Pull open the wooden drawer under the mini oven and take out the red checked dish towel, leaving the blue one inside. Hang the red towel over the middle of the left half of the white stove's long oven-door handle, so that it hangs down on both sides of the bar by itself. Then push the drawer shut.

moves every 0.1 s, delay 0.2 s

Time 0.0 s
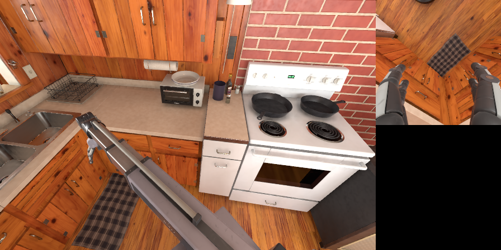C541 R378685400500600500419500442126t518426647i518574647m482574647r482426647e396624383

hold
R501500502501502501500t500506500i500494500m500494500r500506500
R502500506502506503500t500512500i500489500m500489500r500511500
R504499513504512506500t500511500i500489500m500489500r500511500
R507498521506518509500t500509499i500489499m500489499r500511499
R511497527508523511500t500506500i500489500m500489500r500511500
R514495530509525513500t500505500i500489500m500489500r500511500
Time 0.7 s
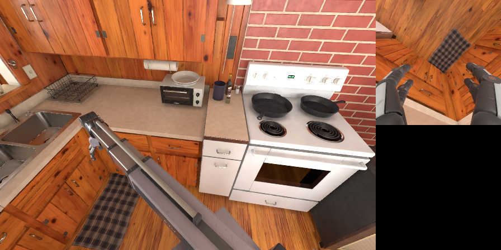C541 R379685404494600505412497452109t518438647i518562647m482562647r482438647e399624383

R517493531509526513500t500505500i500488500m500488500r500512500
R519492531509526513500t500507500i500489500m500489500r500511500
R522490533509526513500t500508500i500489500m500489500r500511500
R525489532509525512500t500509500i500488500m500488500r500512500
R528488531509526513500t500509500i500488500m500488500r500512500
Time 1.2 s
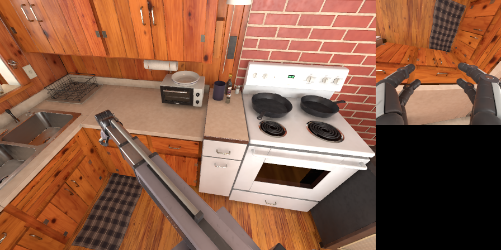C541 R387682420479594526402480495082t518447647i518546647m482546647r482454647e415624385

R530486530509525513500t500509500i500488500m500488500r500512500
R534485529509526512500t500509500i500488500m500488500r500512500
R536485527509526512500t500510500i500488500m500488500r500512500
R540484526510526512500t500512500i500494500m500494500r500506500
R542484524510525512500t500512500i500495500m500495500r500505500
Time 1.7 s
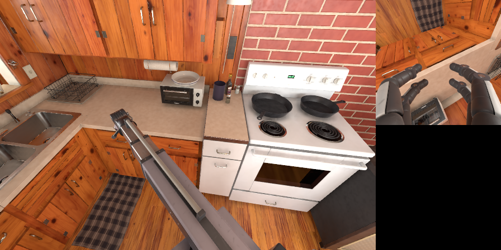C541 R403675437477583551417456534051t518461647i518529647m482529647r482471647e431624386

R546484522509526513500i500499500m500499500r500501500
R548483519509526513500t500506498i500487496m500487496r500513496
R550483516509526512500t500502500i500499500m500499500r500501500
R551484512509526512500t500504499i500495499m500495499r500505499
R553485509509526512500t500510497i500490496m500490496r500510496
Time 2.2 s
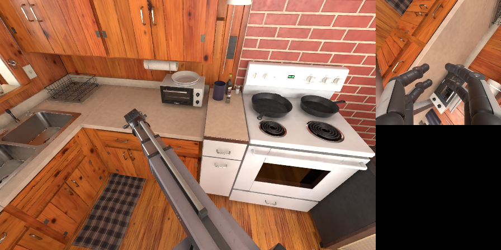C541 R427666449489568572452433556026t518476646i518518645m482518645r482482645e446624384

R555485506509527513500t500500501i500502500m500502500r500498500
R553487503509525512500t500499502i500506502m500506502r500494502
R547489500508522510500t500496502
R536492499506517507500
R523495498504511505500i500502500m500502500r500498500
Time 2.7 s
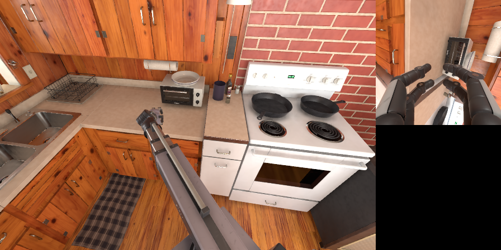C541 R456658453511556582495418557025t518478647i518519646m482519646r482481646e460624381

R512497499502506503500
R505499500
R501500500
hold
hold
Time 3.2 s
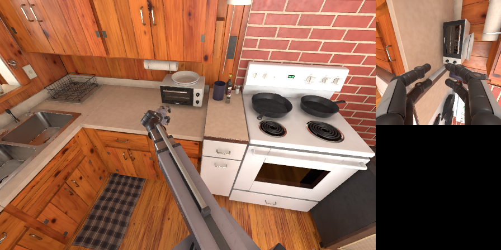C541 R465657452519553583509415552028t518478647i518522646m482522646r482478646e465624379

R500501500
R500503500e500504500
R500507500e500508500
R500512500e500512500
R500515500e500515500
R500519500e500519500
R500522500e500521500
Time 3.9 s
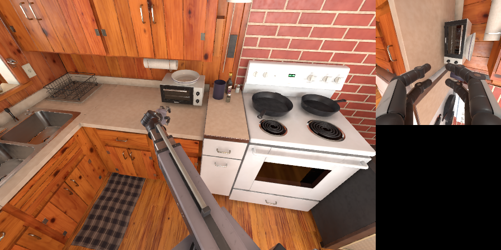C541 R465657452519553583509415552028t518478647i518522646m482522646r482478646e465623379

R500525500e500522501
R500528500e500523502
R500528500e500523502
R500526500e500522501
R500526500e500522501
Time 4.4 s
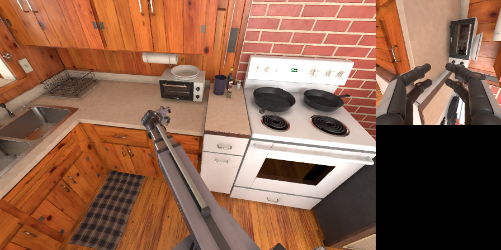C541 R465657452519554582509416553028t518478647i518522646m482522646r482478646e465623380

R500526500e500522501
R500526500e500523501
R500526500e500523500
R500525500e500523500
R500526500e499523500
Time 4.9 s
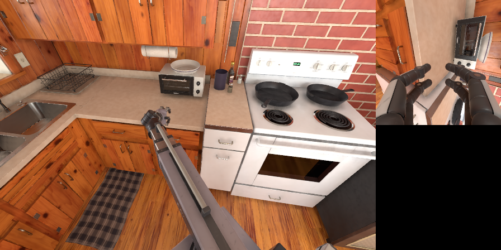C541 R465657452519554582509416554028t518478647i518522646m482522646r482478646e465623380

R500526500e500523501
R500526500e500523501
R500526500e500523501
R500527500e500523501
R500526500e499522501
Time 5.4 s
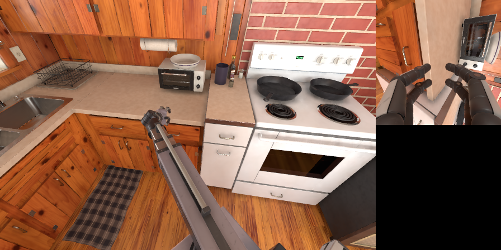C541 R465657452519554582509416554028t518478647i518522646m482522646r482478646e465623380

R500524500e499522500
R500525500e499523500
R500526500e500523500
R500525500e500522500
R500527500e500523501
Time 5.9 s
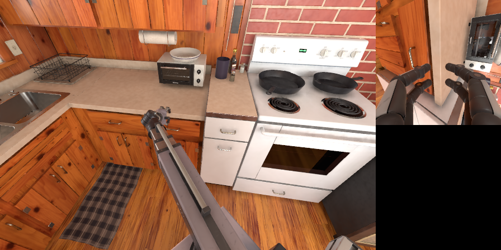C541 R465657452519554582509416554028t518478647i518522646m482522646r482478646e465623380

R500526500e500522501
R500526500e500522501
R500525500e499522500
R500525500e499523500
R500526500e500522500
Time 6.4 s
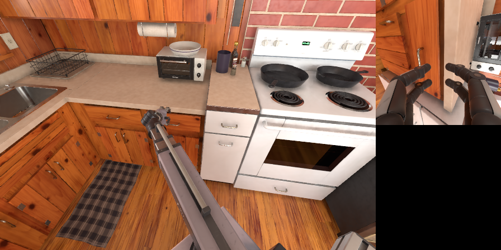C541 R465658452519555582509416554028t518478647i518522646m482522646r482478646e465623380

R500526500e500523501
R500525500e500522500
R500525500e499522500
R500525500e499523500
R500523500e499523499
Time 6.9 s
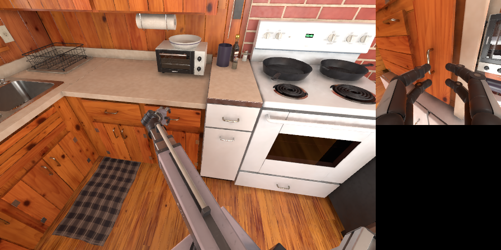C541 R465657452519554582509416554028t518478647i518522646m482522646r482478646e465623380

R500519500e499523498
R500515500e499517499
R500510500e500511500
R500506500e500506500
hold
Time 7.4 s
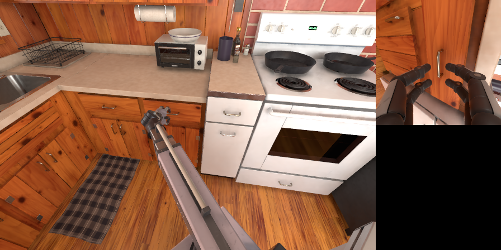C541 R465657452519553583509415552028t518478647i518522646m482522646r482478646e465624379

hold
R500500501
R501503504498500500500
R502506509497500500500
R503510515495501500500
R504512519493501500500
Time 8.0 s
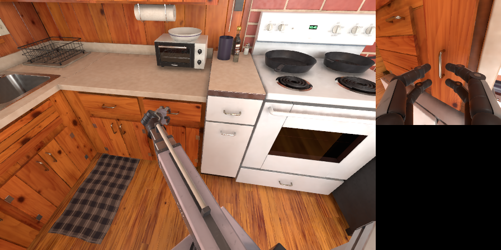C541 R465657453519554582509416553028t518478647i518522646m482522646r482478646e465624380

R504514522491501501500
R504512521491501501500
R504511519492501501500
R504510516494501501500
R503507512495500501500
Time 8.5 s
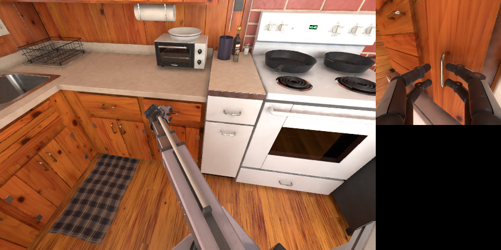C541 R467663463520564574510423563028t518478647i518522646m482522646r482478646e465624394

R501505508497500500500
hold
hold
Rt500503500i500498500m500498500r500502500
Rt500505500i500496500m500495500r500505500
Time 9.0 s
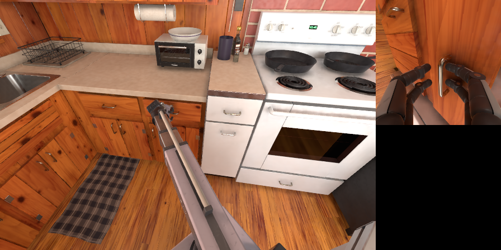C541 R468667468520569569511428569028t518478647i518522646m482522646r482478646e466624402

hold
Rt500505500i500496500m500495500r500505500
Rt500505500i500496500m500495500r500505500
Rt500505500i500496500m500495500r500505500
Rt500505500i500496500m500495500r500505500
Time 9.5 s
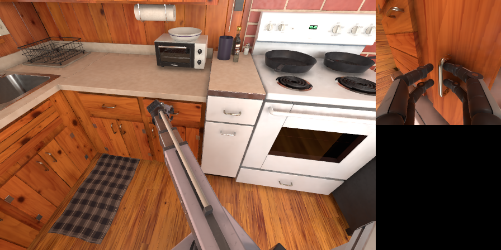C541 R468667468520569569511428569017t518484647i518517646m482517646r482483646e466624402

Rt500505500i500496500m500495500r500505500
Rt500505500i500496500m500500499r500505500
Rt500505500i500496500m500501499r500505500
Rt500505500i500495500r500505500
Ri500495500r500505500
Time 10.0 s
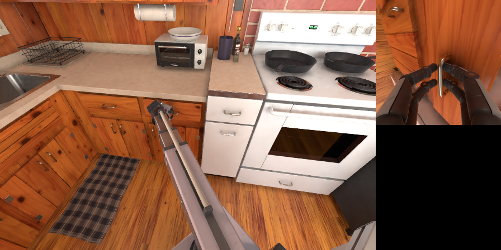C541 R468667468520569569511428569004t518492647i518512646m482514647r482490647e466624402

Rt500502499i500495498m500494499r500505498
Rt500509495i500484492m500482493r500515492
Rt500518488i500472482m500470484r500526482
Rt500522485i500466476m500465478r500532476
Ri500473481m500471481
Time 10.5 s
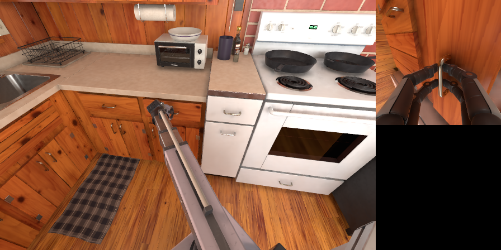C541 R469667468520569569512428569000t518497645i518508646m482511646r482496646e466624402

Rt500523485i500471480m500472481r500531478
R499499494
R498499489
R497499480500501499500t500524485
R495499472m500471481
R494499463500501499500
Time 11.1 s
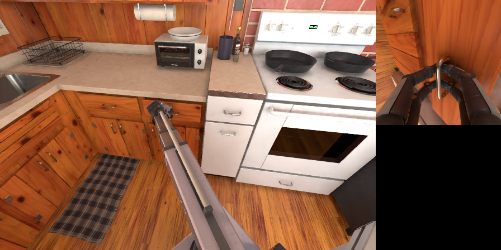C542 R468667467519570569512428569000t518496645i518504644m482506644r482497645e466624401

R494499459500501499500
R493500458500502498500
R493500458
R493500458499501498500
R493499458499501499500
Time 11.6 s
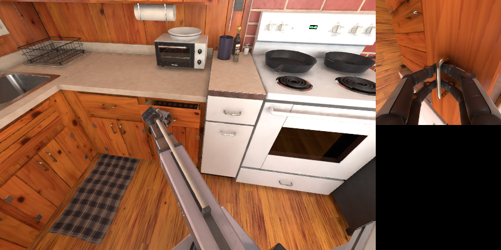C542 R465667450522569569512428569000t518496646i518505644m482506644r482497645e463624385

R493499457499502499500
R494499458
R493499458500501498500
R494499461500501498500
R495500467499502498500
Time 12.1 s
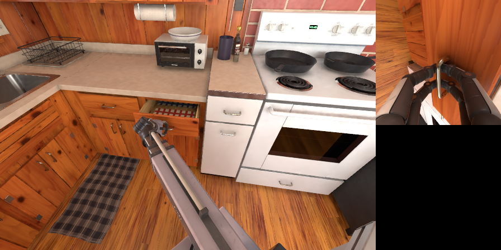C541 R462667429524570568512429569000t518496646i518505644m482506644r482497645e460624366

R496500472
R497499480
R498499487
R499500493r500533476
hold
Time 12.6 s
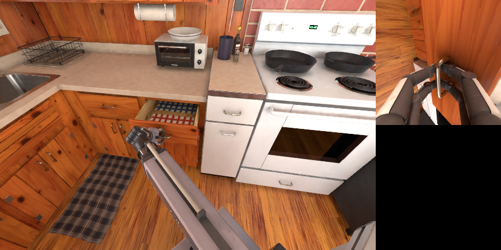C541 R460667414526570567512429569000t518496646i518505644m482506644r482496646e458624353

hold
hold
R500500500500500500500
hold
hold
hold
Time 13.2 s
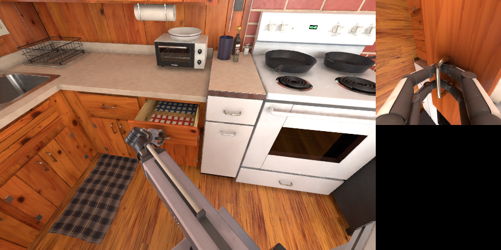C541 R459667413526570567512429570000t518496646i518505644m482506644r482496645e458624352

R500499499t500523486i500472482m500473482r500530478
Rt500510493i500485492m500485492r500516489
Rt500492499i500506500m500506500r500493498
Rt500482501i500518503m500516503r500482501
Rm500518503r500481502
Ri500519504r500484502
Ri500517503r500494501
Ri500515503
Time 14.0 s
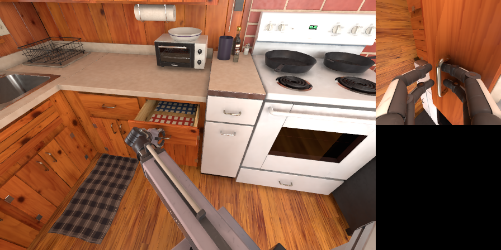C541 R459667412526570567512429569018t518479647i518513645m482519646r482480646e458624351

Ri500514502m500500501r500501500
Rt500501500i500512502m500499500
Rm500498500r500502500
hold
Ri500507502r500501500
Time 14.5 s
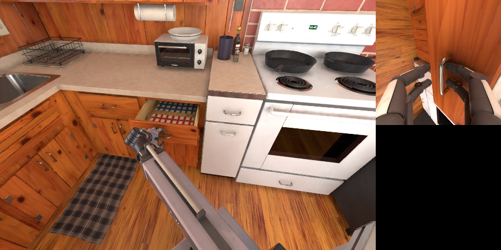C541 R459667412526569567512429569029t518478647i518523646m482522647r482477647e458624351

R500499502
R500495502e500495502
R500488502e500488502
R500481502i500507501e500481501
R500475502e499478500
R500470501i500506501e499477498
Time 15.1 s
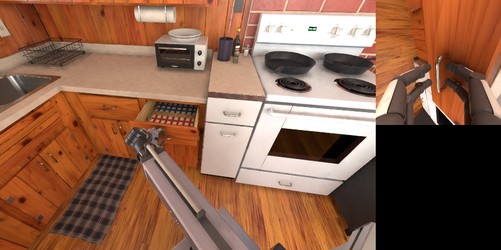C541 R459667412526570567512429569028t518478647i518522647m482522647r482479647e458625351

R500471501e499477498
R500473502e500477500
R500475502i500505501e500478501
R500474501i500505501e500477501
R501474501e500478500
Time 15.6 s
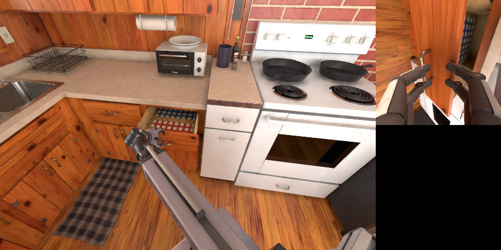C541 R459666413527568568511428568028t518478647i518522647m482522647r482479647e458625351

R501474500i500498500e500477500
R500475500i500495499e500478500
R500478500e500478501
R500484500e501481502
R500492500
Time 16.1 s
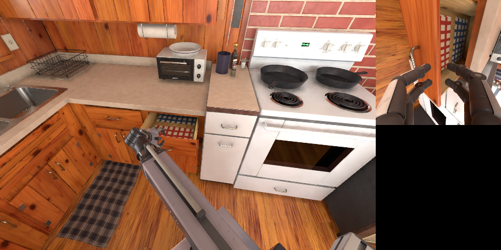C541 R459666413527569568511428568030t518478647i518524647m482522647r482479647e458625351

Ri500499500
hold
hold
hold
R501500506t500496500i500505500m500505500r500495500
R503500514500499501500t500490500i500510500m500510500r500490500
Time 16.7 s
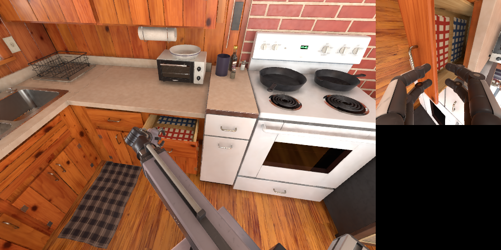C541 R459667413526570567512429569028t518478647i518522647m482522647r482479647e458624352

R506501527500497503500t500485500i500515500m500515500r500485500
R509501537500496503500t500483500i500517500m500518500r500482500
R511501543500496504500r500487500
R511502544500497504500
R511505545497497504500
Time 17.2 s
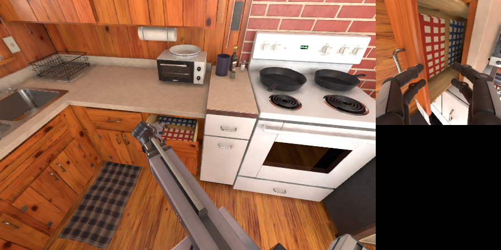C541 R462667425521570568511429570060t518461647i518538647m482538647r482462647e462624360

R510510543494496504500
R508516536488497505500i500501500
R506521527484498505500
R503522516482499505500
R502521509480499504500
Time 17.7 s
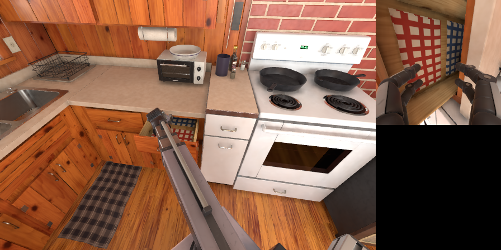C541 R467673446511580559513440579069t518457647i518542647m482543647r482458647e469624384

R501518504480500503500
R500515502480500503500
R501512500480500504500
R501509501480500503500
R500506501482500503500
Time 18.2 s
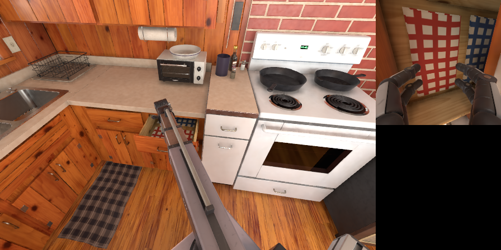C541 R468683449505596528516472595069t518457647i518543647m482543647r482457647e472624406

R500504502485500502500
R500501501489500502500
R500500500493500501500
R500500500
hold
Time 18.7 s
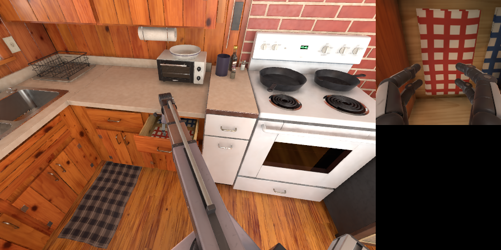C541 R468686449500600502516498599069t518457647i518543647m482543647r482457647e474624423

hold
hold
R500502500
R500508500e501508501
R500517500e501516501
R500524500e501522501
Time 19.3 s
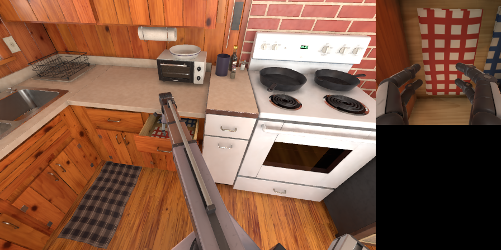C541 R467685449500600500516500599069t518457647i518543647m482543647r482457647e474624424

R500529500e500523501
R500530500e500522501
R500529500e500523501
R500528500e500523501
R500524500e500523501
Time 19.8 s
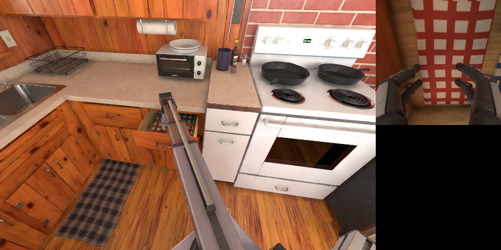C541 R468685448500600500516500599069t518457647i518543647m482543647r482457647e474623424

R500516500e500516501
hold
hold
hold
hold
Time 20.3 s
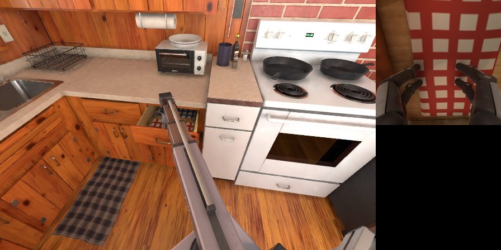C541 R468685449500600500516500599069t518457647i518543647m482543647r482457647e474624424

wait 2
R500501500
R500502500
R500503500
R500503500
R500504500
R500504500
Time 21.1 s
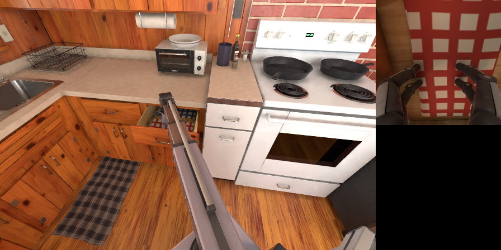C541 R468685448500600500516500599069t518457647i518543647m482543647r482457647e474624424

R500505500
R500500501m500499500e500499499
R500499501r500499501
hold
Rt500499500
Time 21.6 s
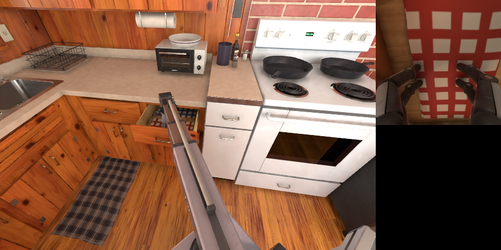C541 R467685449500600500516500599070t518458647i518544646m482544646r482458646e474624425

Rr500499501
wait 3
R500501500
hold
hold
Rr500498501
Rm500499500
hold
Rt500500499
Rt500505500i500495500m500495500r500505501
Rr500505500
Rt500505500
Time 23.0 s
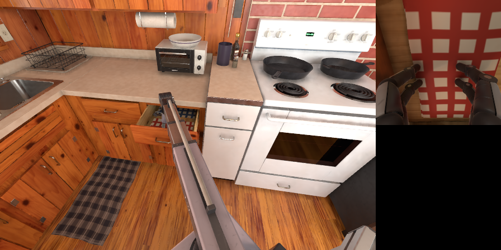C541 R467685449500600500516500599070t518457647i518543647m482543647r482457646e474624425

Rt500505500i500495500m500495500r500505500
Rt500505500i500495500m500495500r500505500
Rt500505500i500495500m500495500
Rt500505500i500495500m500495500r500505501
Rt500505500i500495500m500495500r500505501
Rt500505500i500495500m500495500
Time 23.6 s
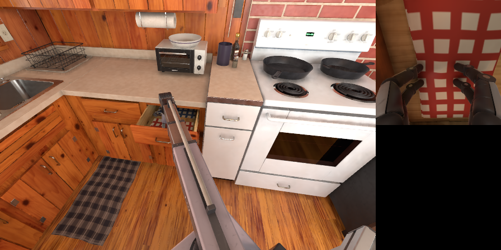C541 R467685448500600500516500599060t518463647i518539646m482539646r482461646e474624425

Rt500505500i500495500m500495500r500505500
Rt500505500i500495500m500495500
Rt500505500m500495500r500505500
Rt500505500i500495500m500495500
Rt500501500i500495500m500495500r500505500
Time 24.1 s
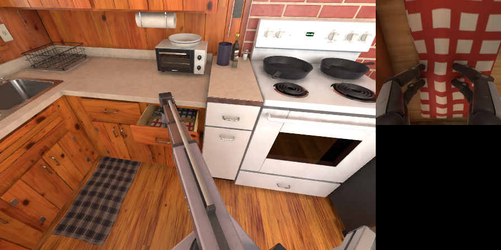C541 R467685448500600500516500599053t518467647i518536646m482535647r482463646e474624425

Ri500495500m500495500
Ri500495500m500495500
Ri500495500m500495500
Rt500501500i500495500m500495500
Ri500495500m500495500r500500501
Ri500495500m500495500
Rt500501500i500495500m500495500
Ri500495500m500495500
Ri500494500m500494500
Rt500501500
Ri500498500
Rt500505499i500493498m500493498r500506499
Rt500516496i500478493m500478493r500522495
Rt500526492i500465486m500465486r500536489
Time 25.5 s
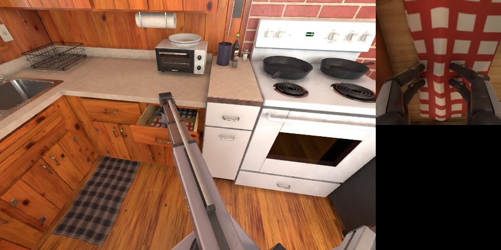C541 R467685449500600500516500599048t518466647i518530647m482529647r482463647e474624425

Rt500528490i500464483m500465483r500539485
Rt500522492i500473487m500474487r500529488
Rt500516494i500481492m500479490
Rr500522491
Rt500518492i500479489m500477488r500524489
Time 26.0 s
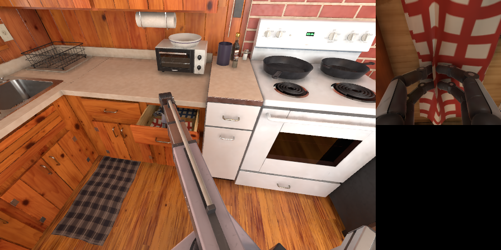C541 R468685448500600500516500599000t518487641i518503638m482505639r482488640e474624424

Rt500519491i500478488m500476487r500525487
R500499500t500520490r500526486
R500496500t500521490i500477487m500475486
R500492500m500475485r500527486e500492500
R500487500i500477486e500487500
R500482500t500522489i500476485m500475484r500528484e500482500
R500478500m500474484r500529484e500479500
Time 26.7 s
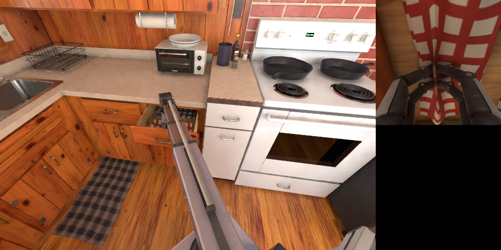C541 R468685448500600500516500599000t518487644i518503641m482503642r482487643e474624424

R500475500e500478500
R500471500i500475485e500477500
R500470500e500477500
R500471500e500477500
R500471500t500523488e500478500
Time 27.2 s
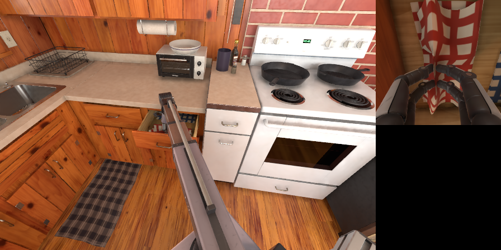C541 R468685448500600500516500599000t518487644i518503641m482503642r482488643e474624424

R500471500e500477500
R500471500e500478500
R500470500m500473483e500477500
R500469500i500474484e500477500
R500470500e500477500
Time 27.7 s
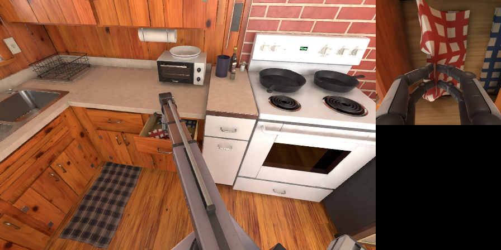C541 R468685448500600500516500599000t518487645i518503642m482503642r482488644e474624424

R500470500r500530483e500477500
R500470500e500477500
R500470500e500477500
R500471500e500477500
R500470500e500478500
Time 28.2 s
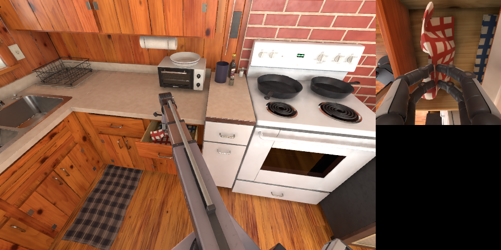C541 R468685448500600500516499599000t518487645i518503642m482503642r482487644e474624424

R500471500e500478500
R500471500e500477500
R500471500e500478500
R500470500e500477500
R500471500e500477500
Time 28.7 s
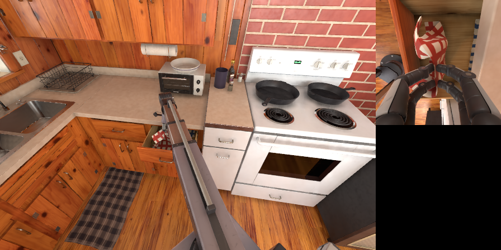C541 R468685448500600500516499599000t518487645i518503642m482503642r482487644e474624424

R500471500e500477500
R500473500e500478500
R500477500e500478500
R500482500e500482500
R500490500e500490500
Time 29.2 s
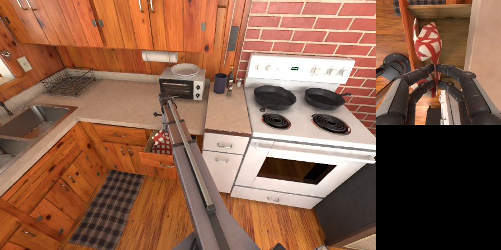C541 R468685448500600500516500599000t518487645i518503642m482503642r482487644e474624424

hold
hold
R500500500
hold
hold
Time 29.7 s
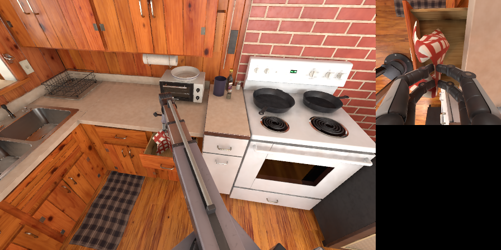C541 R467685448500600500516500599000t518487645i518503642m482503642r482487644e474624424

hold
hold
hold
hold
hold
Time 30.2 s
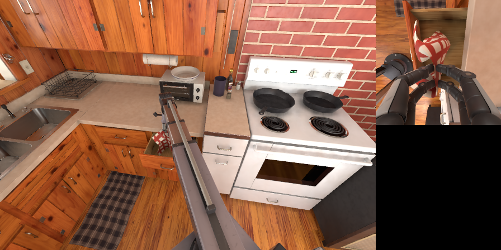C541 R467685448500600500516500599000t518487645i518503642m482503642r482487644e474624424

hold
hold
hold
hold
hold
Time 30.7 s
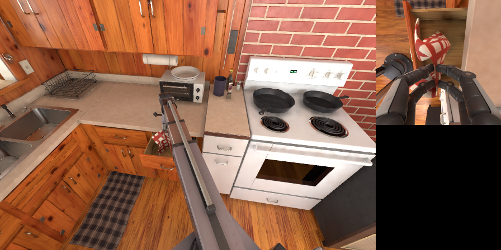C541 R467685448500600500516500599000t518487645i518503642m482503642r482487644e474624424

hold
hold
hold
hold
hold
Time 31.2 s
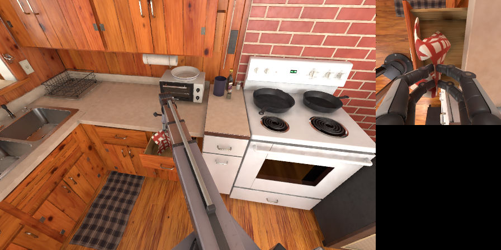C541 R467685448500600500516500599000t518487645i518503642m482503642r482487644e474624424

hold
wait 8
R505500498501500500500
R511500495502500500500
R521500489504500499500
R531499484506500499500
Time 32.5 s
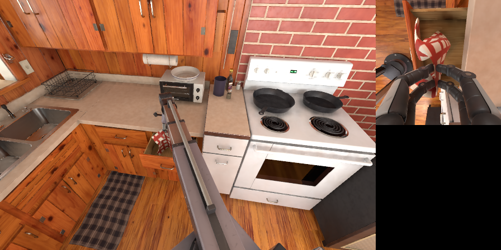C541 R468686448500600501516499599000t518487645i518502642m482503642r482487644e475624424

R542499479509500499500
R551498476510500498500
R555497473511500498500
R558496472512500498500
R557495474511500498500
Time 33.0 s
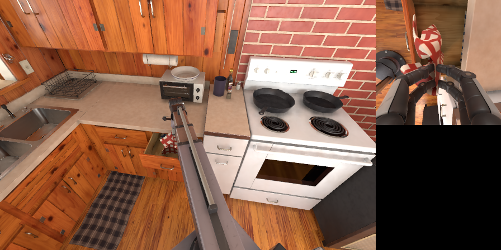C541 R486685440502599513516487598000t518487645i518502642m482503642r482487644e490624407

R557494476511500498500
R559494477511500498500
R558493479510501498500
R558493485509501498500
R561492492509500498500
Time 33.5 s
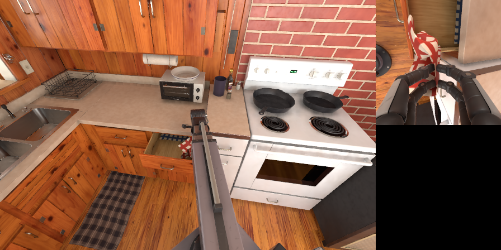C541 R517682427505594533515466593000t518487645i518503642m482503642r482488644e515624381

R561492498509500498500
R562491502508500497500
R563491501508500498500
R563492498508501498500
R562492492508501498500
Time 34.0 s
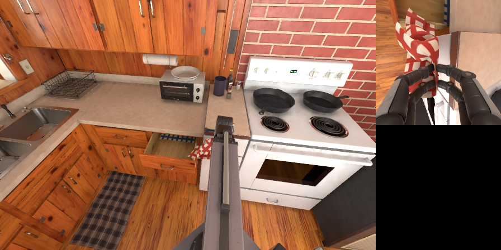C541 R549678423507587548514452586000t518487645i518503642m482503643r482488644e539624369

R562491489507500498500
R561490485507500498500
R561489483508501498500
R559488480510501498500
R557486478511500498500
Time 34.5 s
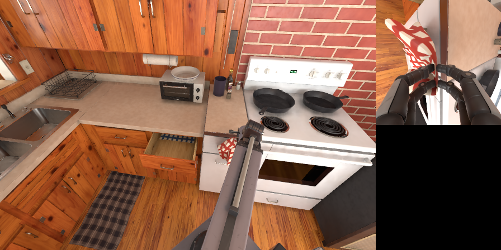C541 R582673419509580559513440579000t518487645i518503642m482504643r482488644e564624360

R555483476512500498500
R554480476513500497500
R553475480516501497500
R552470486518501497500
R549467495519500497500
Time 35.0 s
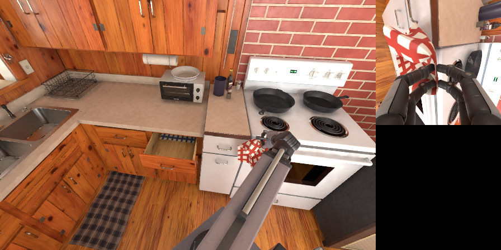C541 R612664407512566574511425565000t518487645i518503642m482504643r482488644e587624344

R548464503520500496500
R545464512519501496500
R540467519517501497500
R532471528514500498500
R525477533512500498500
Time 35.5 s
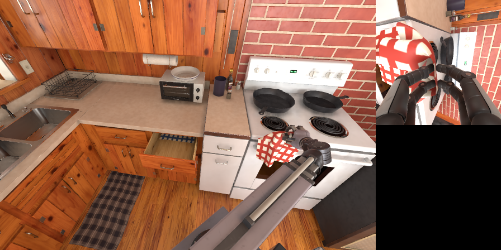C541 R638647406515537592506407536000t518487645i518503642m482504643r482488644e608624335

R517483537508500498500
R511489539505500499500
R507495538
R506500535500500500500
R504510529495500501500
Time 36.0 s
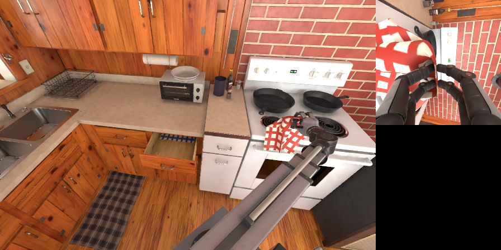C541 R650636423516519597503402519000t518487645i518503642m482504643r482488644e621624349

R503520522490500502500
R501527509486500502500
R500531497484500502500
R498531488483500503500
R497530485484500503500
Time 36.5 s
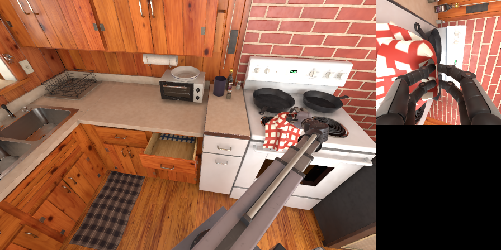C541 R653643436515531594505405530000t518487645i518503642m482504643r482488644e624624362

R497527480485500502500
R496523475487500502500
R495518471489500502500
R495512469493500501500
R495506466
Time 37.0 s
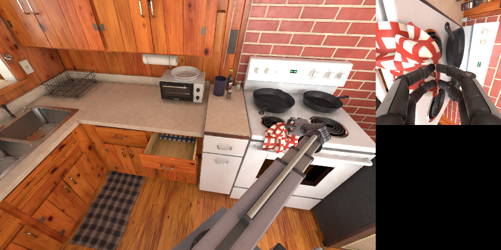C541 R651658427514555582509416554000t518487645i518503642m482504643r482488644e624624360

R494502466
R495500468
R496499474
R497499482
R498499489
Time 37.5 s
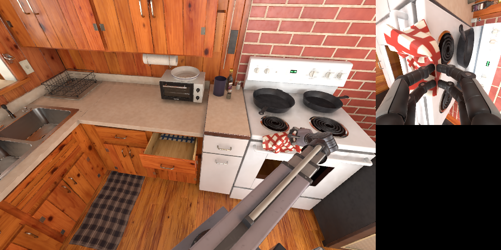C541 R648661410513560579510420559000t518487645i518503642m482504643r482488644e620624347

R499500495
hold
hold
hold
hold
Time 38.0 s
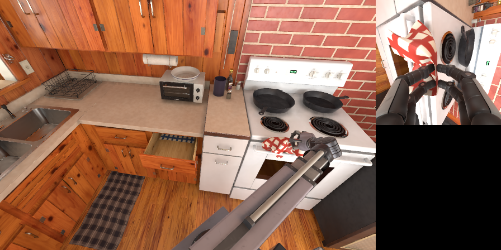C541 R647661404513560579510420559000t518487645i518503642m482504643r482488644e619624342

hold
hold
hold
hold
hold
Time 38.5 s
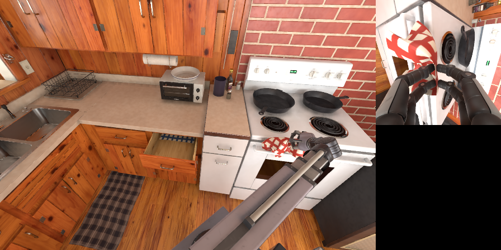C541 R647661404513560579510420559000t518487645i518503642m482504643r482488644e619624342

hold
hold
hold
hold
hold
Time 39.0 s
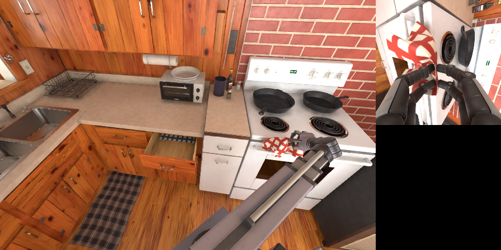C541 R647661404513560579510420559000t518487645i518503642m482504643r482488644e619624342

hold
hold
hold
hold
hold
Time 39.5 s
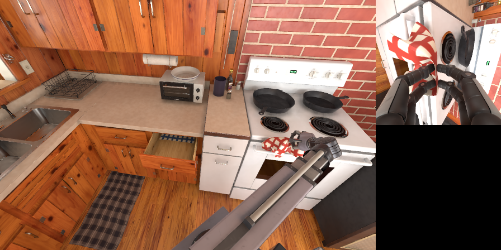C541 R647661404513560579510420559000t518487645i518503642m482504643r482488644e619624342

hold
hold
hold
hold
hold
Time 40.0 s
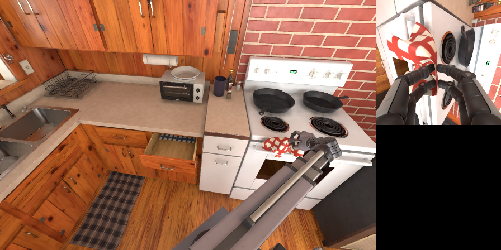C541 R647661404513560579510420559000t518487645i518503642m482504643r482488644e619624342

hold
hold
hold
hold
hold
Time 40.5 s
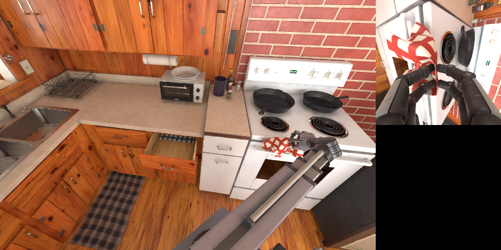C541 R647661404513560579510420559000t518487645i518503642m482504643r482488644e619624342

hold
hold
hold
R500503500e500505499
R500510500e500511499
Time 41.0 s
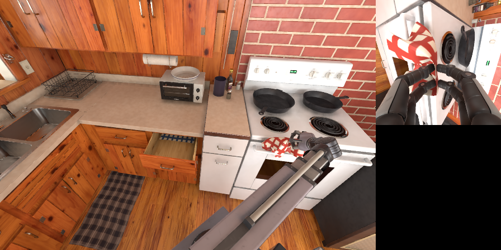C541 R647661404513560579510420559000t518487645i518503642m482504643r482488644e619624342

R500518500e500518500
R500525500e500522501
R500528500e500523502
R500529500501500500500e500523502
R500527500e500523501
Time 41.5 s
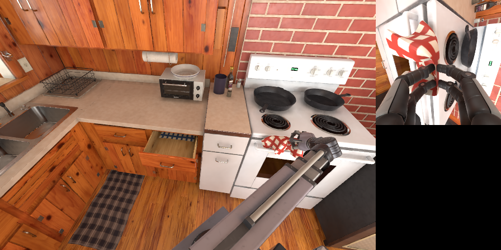C541 R647661404513560579510420560000t518487645i518503642m482504643r482488644e619624342

R500526500e500523500
R500525500e500523500
R500526500e500523500
R500524500e500523500
R500519500e499522498
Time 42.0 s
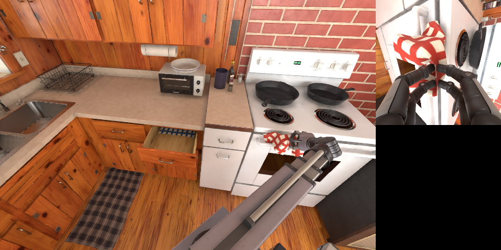C541 R647662404513561578510421560000t518487645i518503642m482504643r482488644e619624342

R500512500e499515498
hold
hold
hold
hold
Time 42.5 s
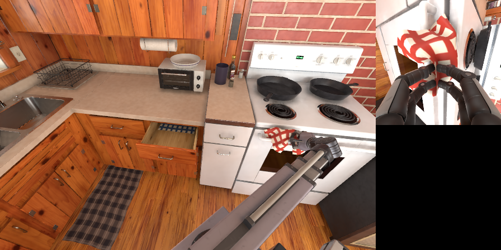C541 R647661404513560579510420559000t518487645i518503642m482504643r482488644e619624342

hold
hold
hold
hold
hold
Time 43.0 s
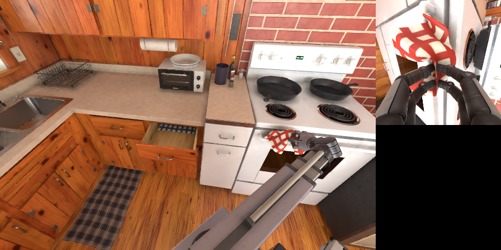C541 R647661404513560579510420559000t518487645i518503642m482504643r482488644e619624342

hold
hold
hold
hold
hold
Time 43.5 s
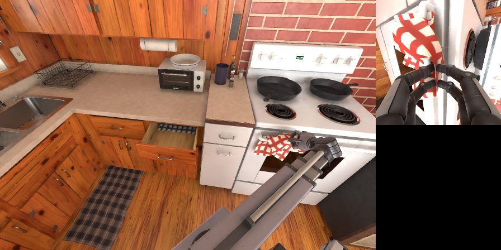C541 R647661404513560579510420559000t518487645i518503642m482504643r482488644e619624342

hold
hold
hold
hold
hold
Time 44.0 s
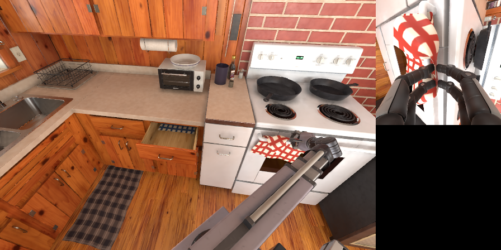C541 R647661404513560579510420559000t518487645i518503642m482504643r482488644e619624342

hold
hold
hold
hold
hold
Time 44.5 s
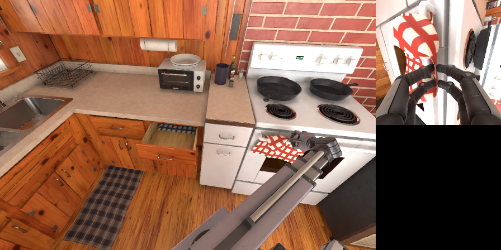C541 R647661404513560579510420559000t518487645i518503642m482504643r482488644e619624342

hold
hold
hold
hold
hold
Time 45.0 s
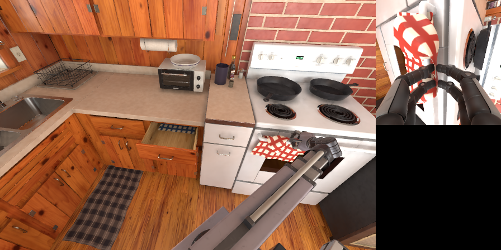C541 R647661404513560579510420559000t518487645i518503642m482504643r482488644e619624342

hold
hold
hold
hold
hold
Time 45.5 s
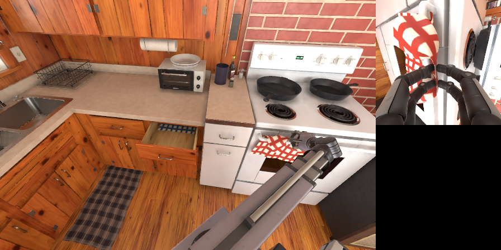C541 R647661404513560579510420559000t518487645i518503642m482504643r482488644e619624342

hold
hold
hold
hold
hold
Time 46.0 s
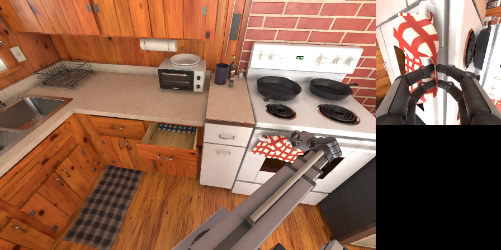C541 R647661404513560579510420559000t518487645i518503642m482504643r482488644e619624342

hold
hold
hold
hold
hold
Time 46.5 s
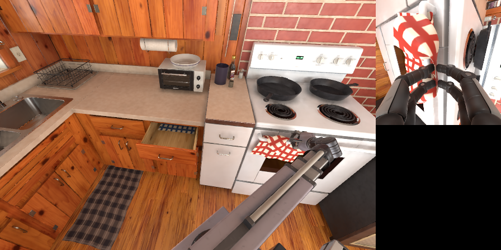C541 R647661404513560579510420559000t518487645i518503642m482504643r482488644e619624342

hold
hold
R505500499
R509500498
R511500498
R510500498
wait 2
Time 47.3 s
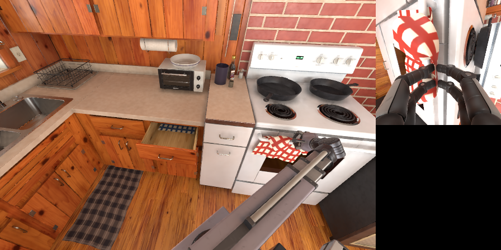C541 R651661404513560579510420559000t518487645i518503642m482504643r482488644e621624341

hold
R500500500
hold
hold
hold
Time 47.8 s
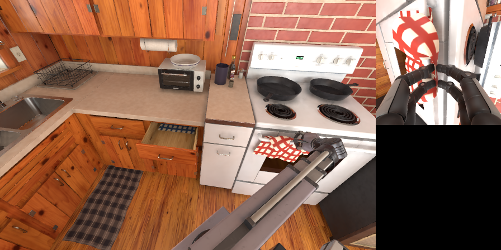C541 R652661403513560579510420559000t518487645i518503642m482504643r482488644e623624341

hold
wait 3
R500501500
R500504500e500504500
R500510500e500510500
R500517500e499517500
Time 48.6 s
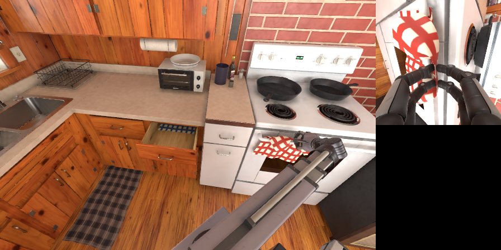C541 R652661403513560579510420559000t518487645i518503642m482504643r482488644e623624341

R500523500e500521501
R500528500e500523502
R500529500e500523503
R500528500e500523502
R500526500e500523501
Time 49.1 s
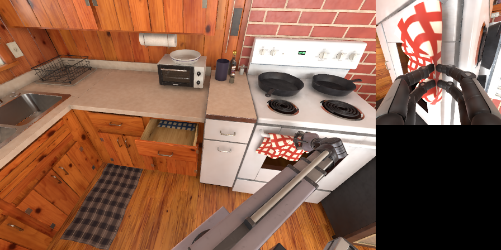C541 R652661403513561578510421560000t518487645i518503642m482504643r482488644e623623341

R500526500e500523500
R500526500e500523501
R500526500e500522501
R500526500e500522500
R500525500e500523500
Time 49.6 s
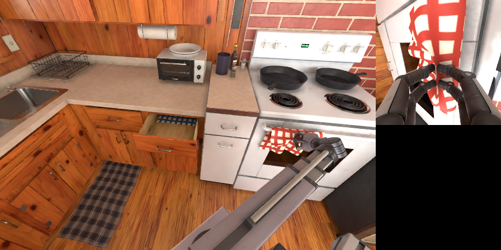C541 R652662403513561578510421560000t518487645i518503642m482504643r482488644e623623342

R500525500e500523500
R500524500e500523499
R500518500e499521498
R500511500e499513498
hold
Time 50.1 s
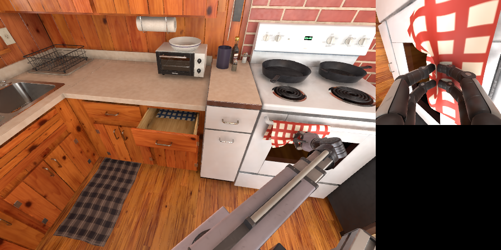C541 R652661404513560579510420560000t518487645i518503642m482504643r482488644e623623342

hold
hold
hold
hold
hold
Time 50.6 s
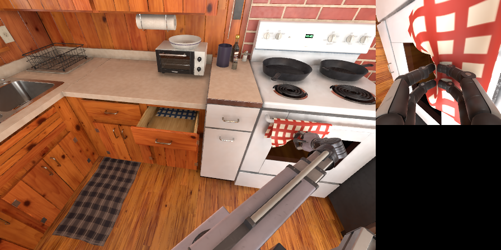C541 R652661404513560579510420559000t518487645i518503642m482504643r482488644e623624341

hold
hold
hold
hold
hold
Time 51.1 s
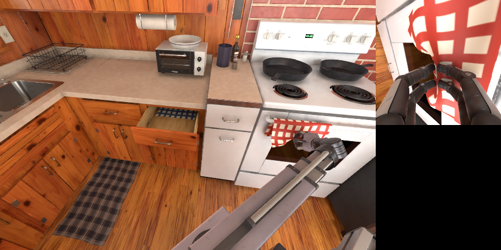C541 R652661404513560579510420559000t518487645i518503642m482504643r482488644e623624341

hold
hold
hold
hold
hold
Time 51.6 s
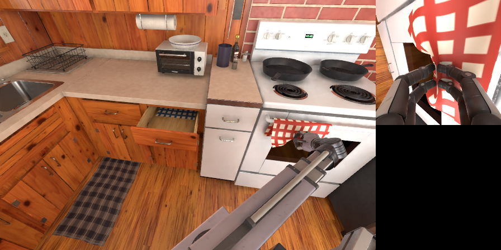C541 R652661404513560579510420559000t518487645i518503642m482504643r482488644e623624341

hold
hold
hold
hold
hold
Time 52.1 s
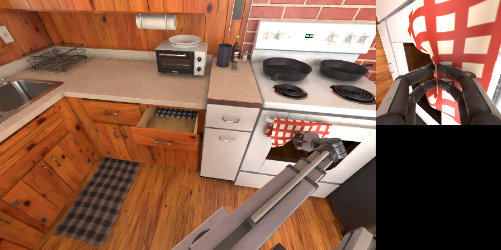C541 R652661404513560579510420559000t518487645i518503642m482504643r482488644e623624341

hold
hold
hold
hold
hold
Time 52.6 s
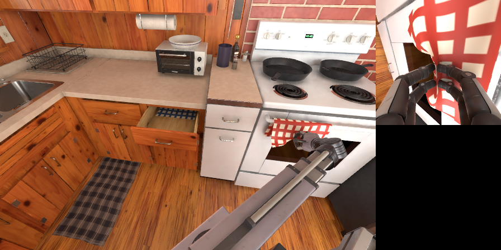C541 R652661404513560579510420559000t518487645i518503642m482504643r482488644e623624341

hold
Rt500518491i500481489m500479488r500524488
Rt500505497i500500499m500498498r500508497
Rt500492501i500517504m500516503r500493502
Rt500490502i500521505m500520504r500489503
Rt500488502i500521504m500521503r500487503
Rt500495501i500510502m500510502r500492502
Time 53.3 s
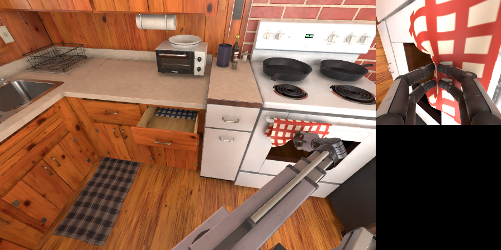C541 R652661404513560579510420559002t518487644i518506642m482506643r482488644e623624341

Ri500503500m500503500r500498500
Ri500499500m500499500
hold
hold
hold
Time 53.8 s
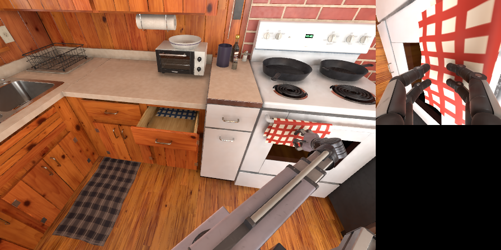C541 R652661404513560579510420559031t518477647i518524647m482524646r482477647e623624341

hold
hold
hold
hold
hold
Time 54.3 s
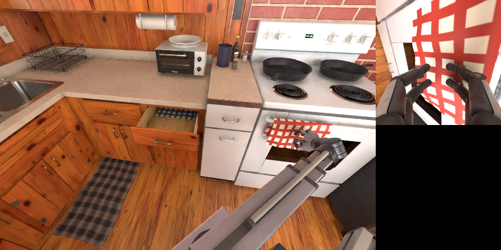C541 R652661404513560579510420559030t518477647i518523646m482523646r482477646e623624341

hold
hold
hold
hold
hold
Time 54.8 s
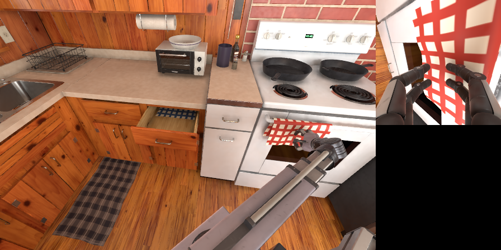C541 R652661404513560579510420559030t518477647i518523646m482523646r482477646e623624341

R499502493499500500500
R496506484497500501500
R489511474493499501500
R481516468490497500500
R470518475487493499500
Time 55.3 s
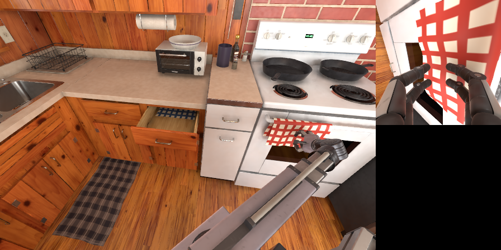C541 R651662401513561578510421560030t518477647i518523646m482523646r482477646e622624339

R460519485486489498500
R455519494486486497500
R454518496486486498500
R454517498486486498500
R454515499487486498500
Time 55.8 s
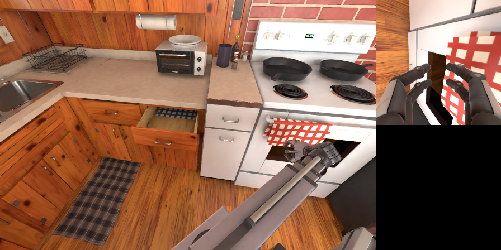C541 R634671390504576564498436577030t518477647i518523646m482523646r482477646e611624336

R455513500487486497500
R455513500487486497500
R455511499487486498500
R455510499487485498500
R456509499488485498500
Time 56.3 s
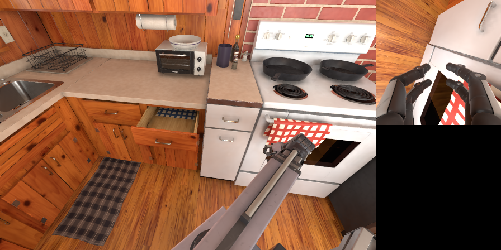C541 R609679389495590544474457586030t518477647i518523646m482523646r482477646e594624345

R456507499488486498500
R455506499488486498500
R453505500488485497500
R453504501489485497500
R451503501489484497500
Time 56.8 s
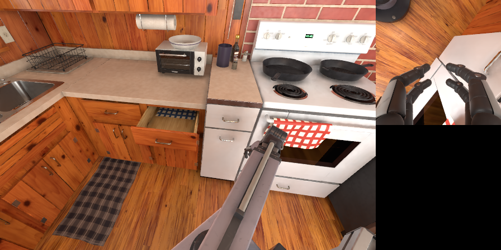C541 R585684387490597520450478584030t518477647i518523646m482523646r482477646e577624355

R450502502490484498500
R448501503491484498500
R446500504492484498500
R444500505493484498500
R445499506496485498500
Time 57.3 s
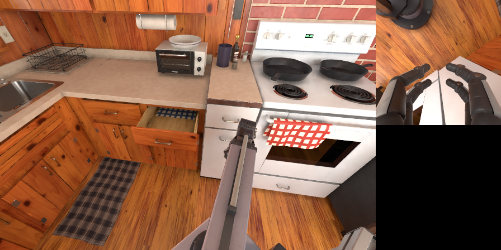C541 R559685388494600499427496568030t518477647i518523646m482523646r482477646e554624365

R445500506498486499500
R444500506500486500500
R445501507502487500500
R445500508503488500500
R445500508504488501500
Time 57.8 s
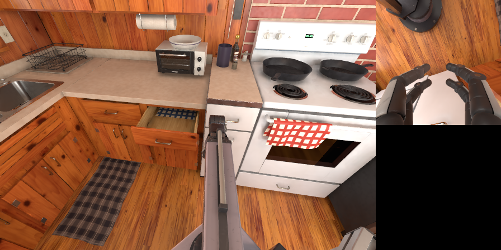C541 R530685391500600491411504546030t518477647i518523646m482523646r482477646e527624371

R447500510506489501500
R447500511507489501500
R451500514508489501500
R458500518509491500500
R474499523511494499500
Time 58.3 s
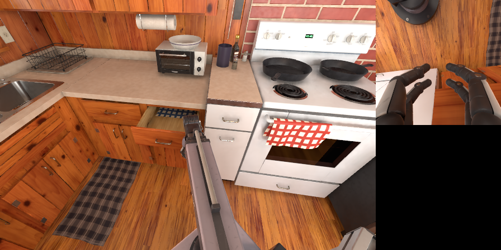C541 R501685396502600499403502526030t518477647i518523646m482523646r482477646e503624371

R490497527512498499500
R500497526511499499500
R503497523509500499500
R504497525508500499500
R505496531508500499500
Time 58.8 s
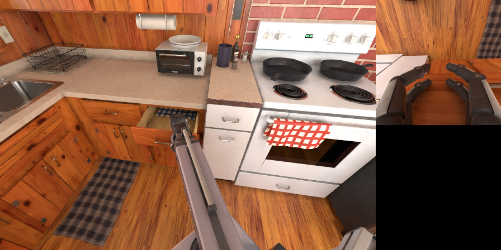C541 R489684408503598518401500516030t518477647i518523646m482523646r482477646e493624373

R506495536509500499500
R507493539510500499500
R507493541510500498500
R507492542510500498500
R507491542511500498500
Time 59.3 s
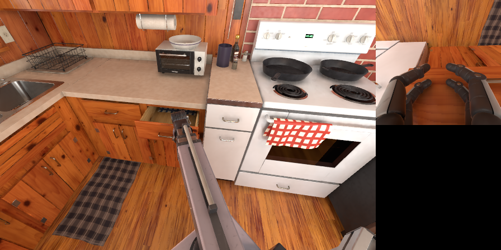C541 R492682424505594532401500516030t518477647i518523646m482523646r482477646e494624380

R507490540511500498500
R507490540511500498500m500499501r500499501
R506490539510500499500
R506490536509500499500
R505491531508500499500
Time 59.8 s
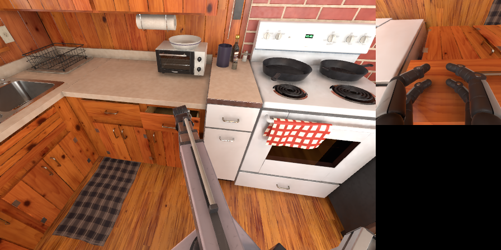C541 R495677445508587549401500516030t518477647i518523646m482523646r482477646e495624391

R504493525507500499500
R503494519505500499500
R503496513503500499500m500501499
R502497509502500500500r500500499
R501499506r500500499
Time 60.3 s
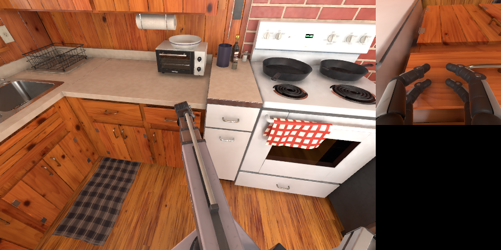C541 R498673460510580559401500516030t518477647i518523646m482522647r482477647e496624399

R500499504501500500500
R500500503
R500500502
R500500502m500501501
R500500502r500501501
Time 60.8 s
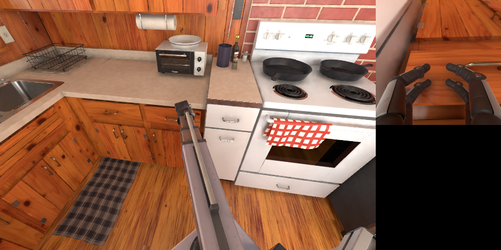C541 R498672463510579561401500516030t518477647i518523646m482523646r482477646e496624401

hold
hold
R499501497t500494500i500506500m500508500r500494500
R498501490t500489500i500512500m500515500r500486500
R496501477t500486500i500514500m500516500r500483500
R495500467m500510500r500489500
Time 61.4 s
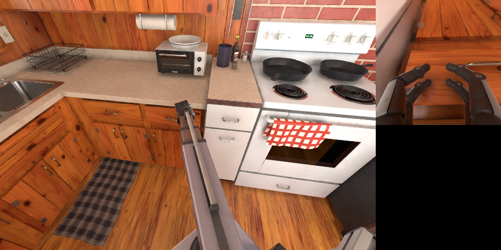C541 R498672463510578561401500516032t518476647i518524647m482524647r482477647e496624401

R494500462m500504500
R494500461r500499500
R495501465
R495501470i500501500
R497501478
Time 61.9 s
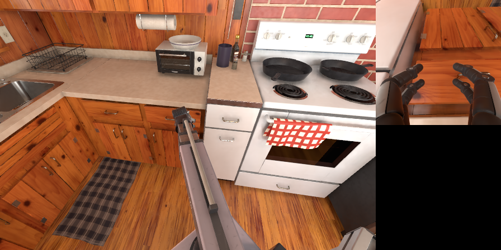C541 R495672447510578561401500516059t518462647i518537647m482538647r482462647e494624385

R498500486
hold
hold
R500501500
hold
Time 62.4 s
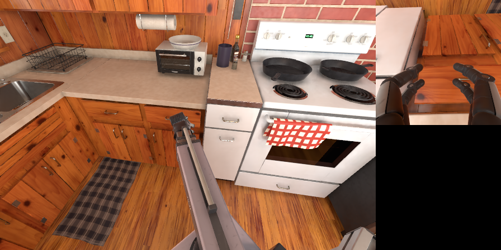C541 R494672437510578561401500516060t518462647i518538646m482538647r482462647e494624375

hold
hold
hold
hold
hold
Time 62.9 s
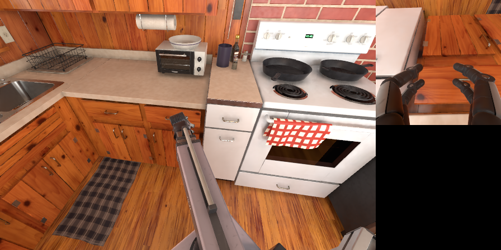C541 R494672437510579561401500516060t518462647i518538646m482538647r482462647e494624375

hold
hold
hold
hold
hold
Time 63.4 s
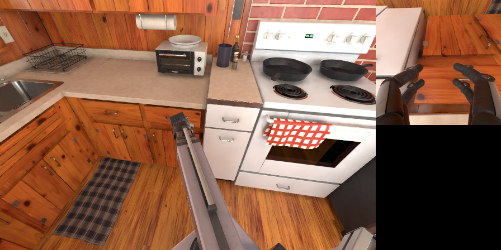C541 R494672437510579561401500516060t518462647i518538646m482538647r482462647e494624375

done
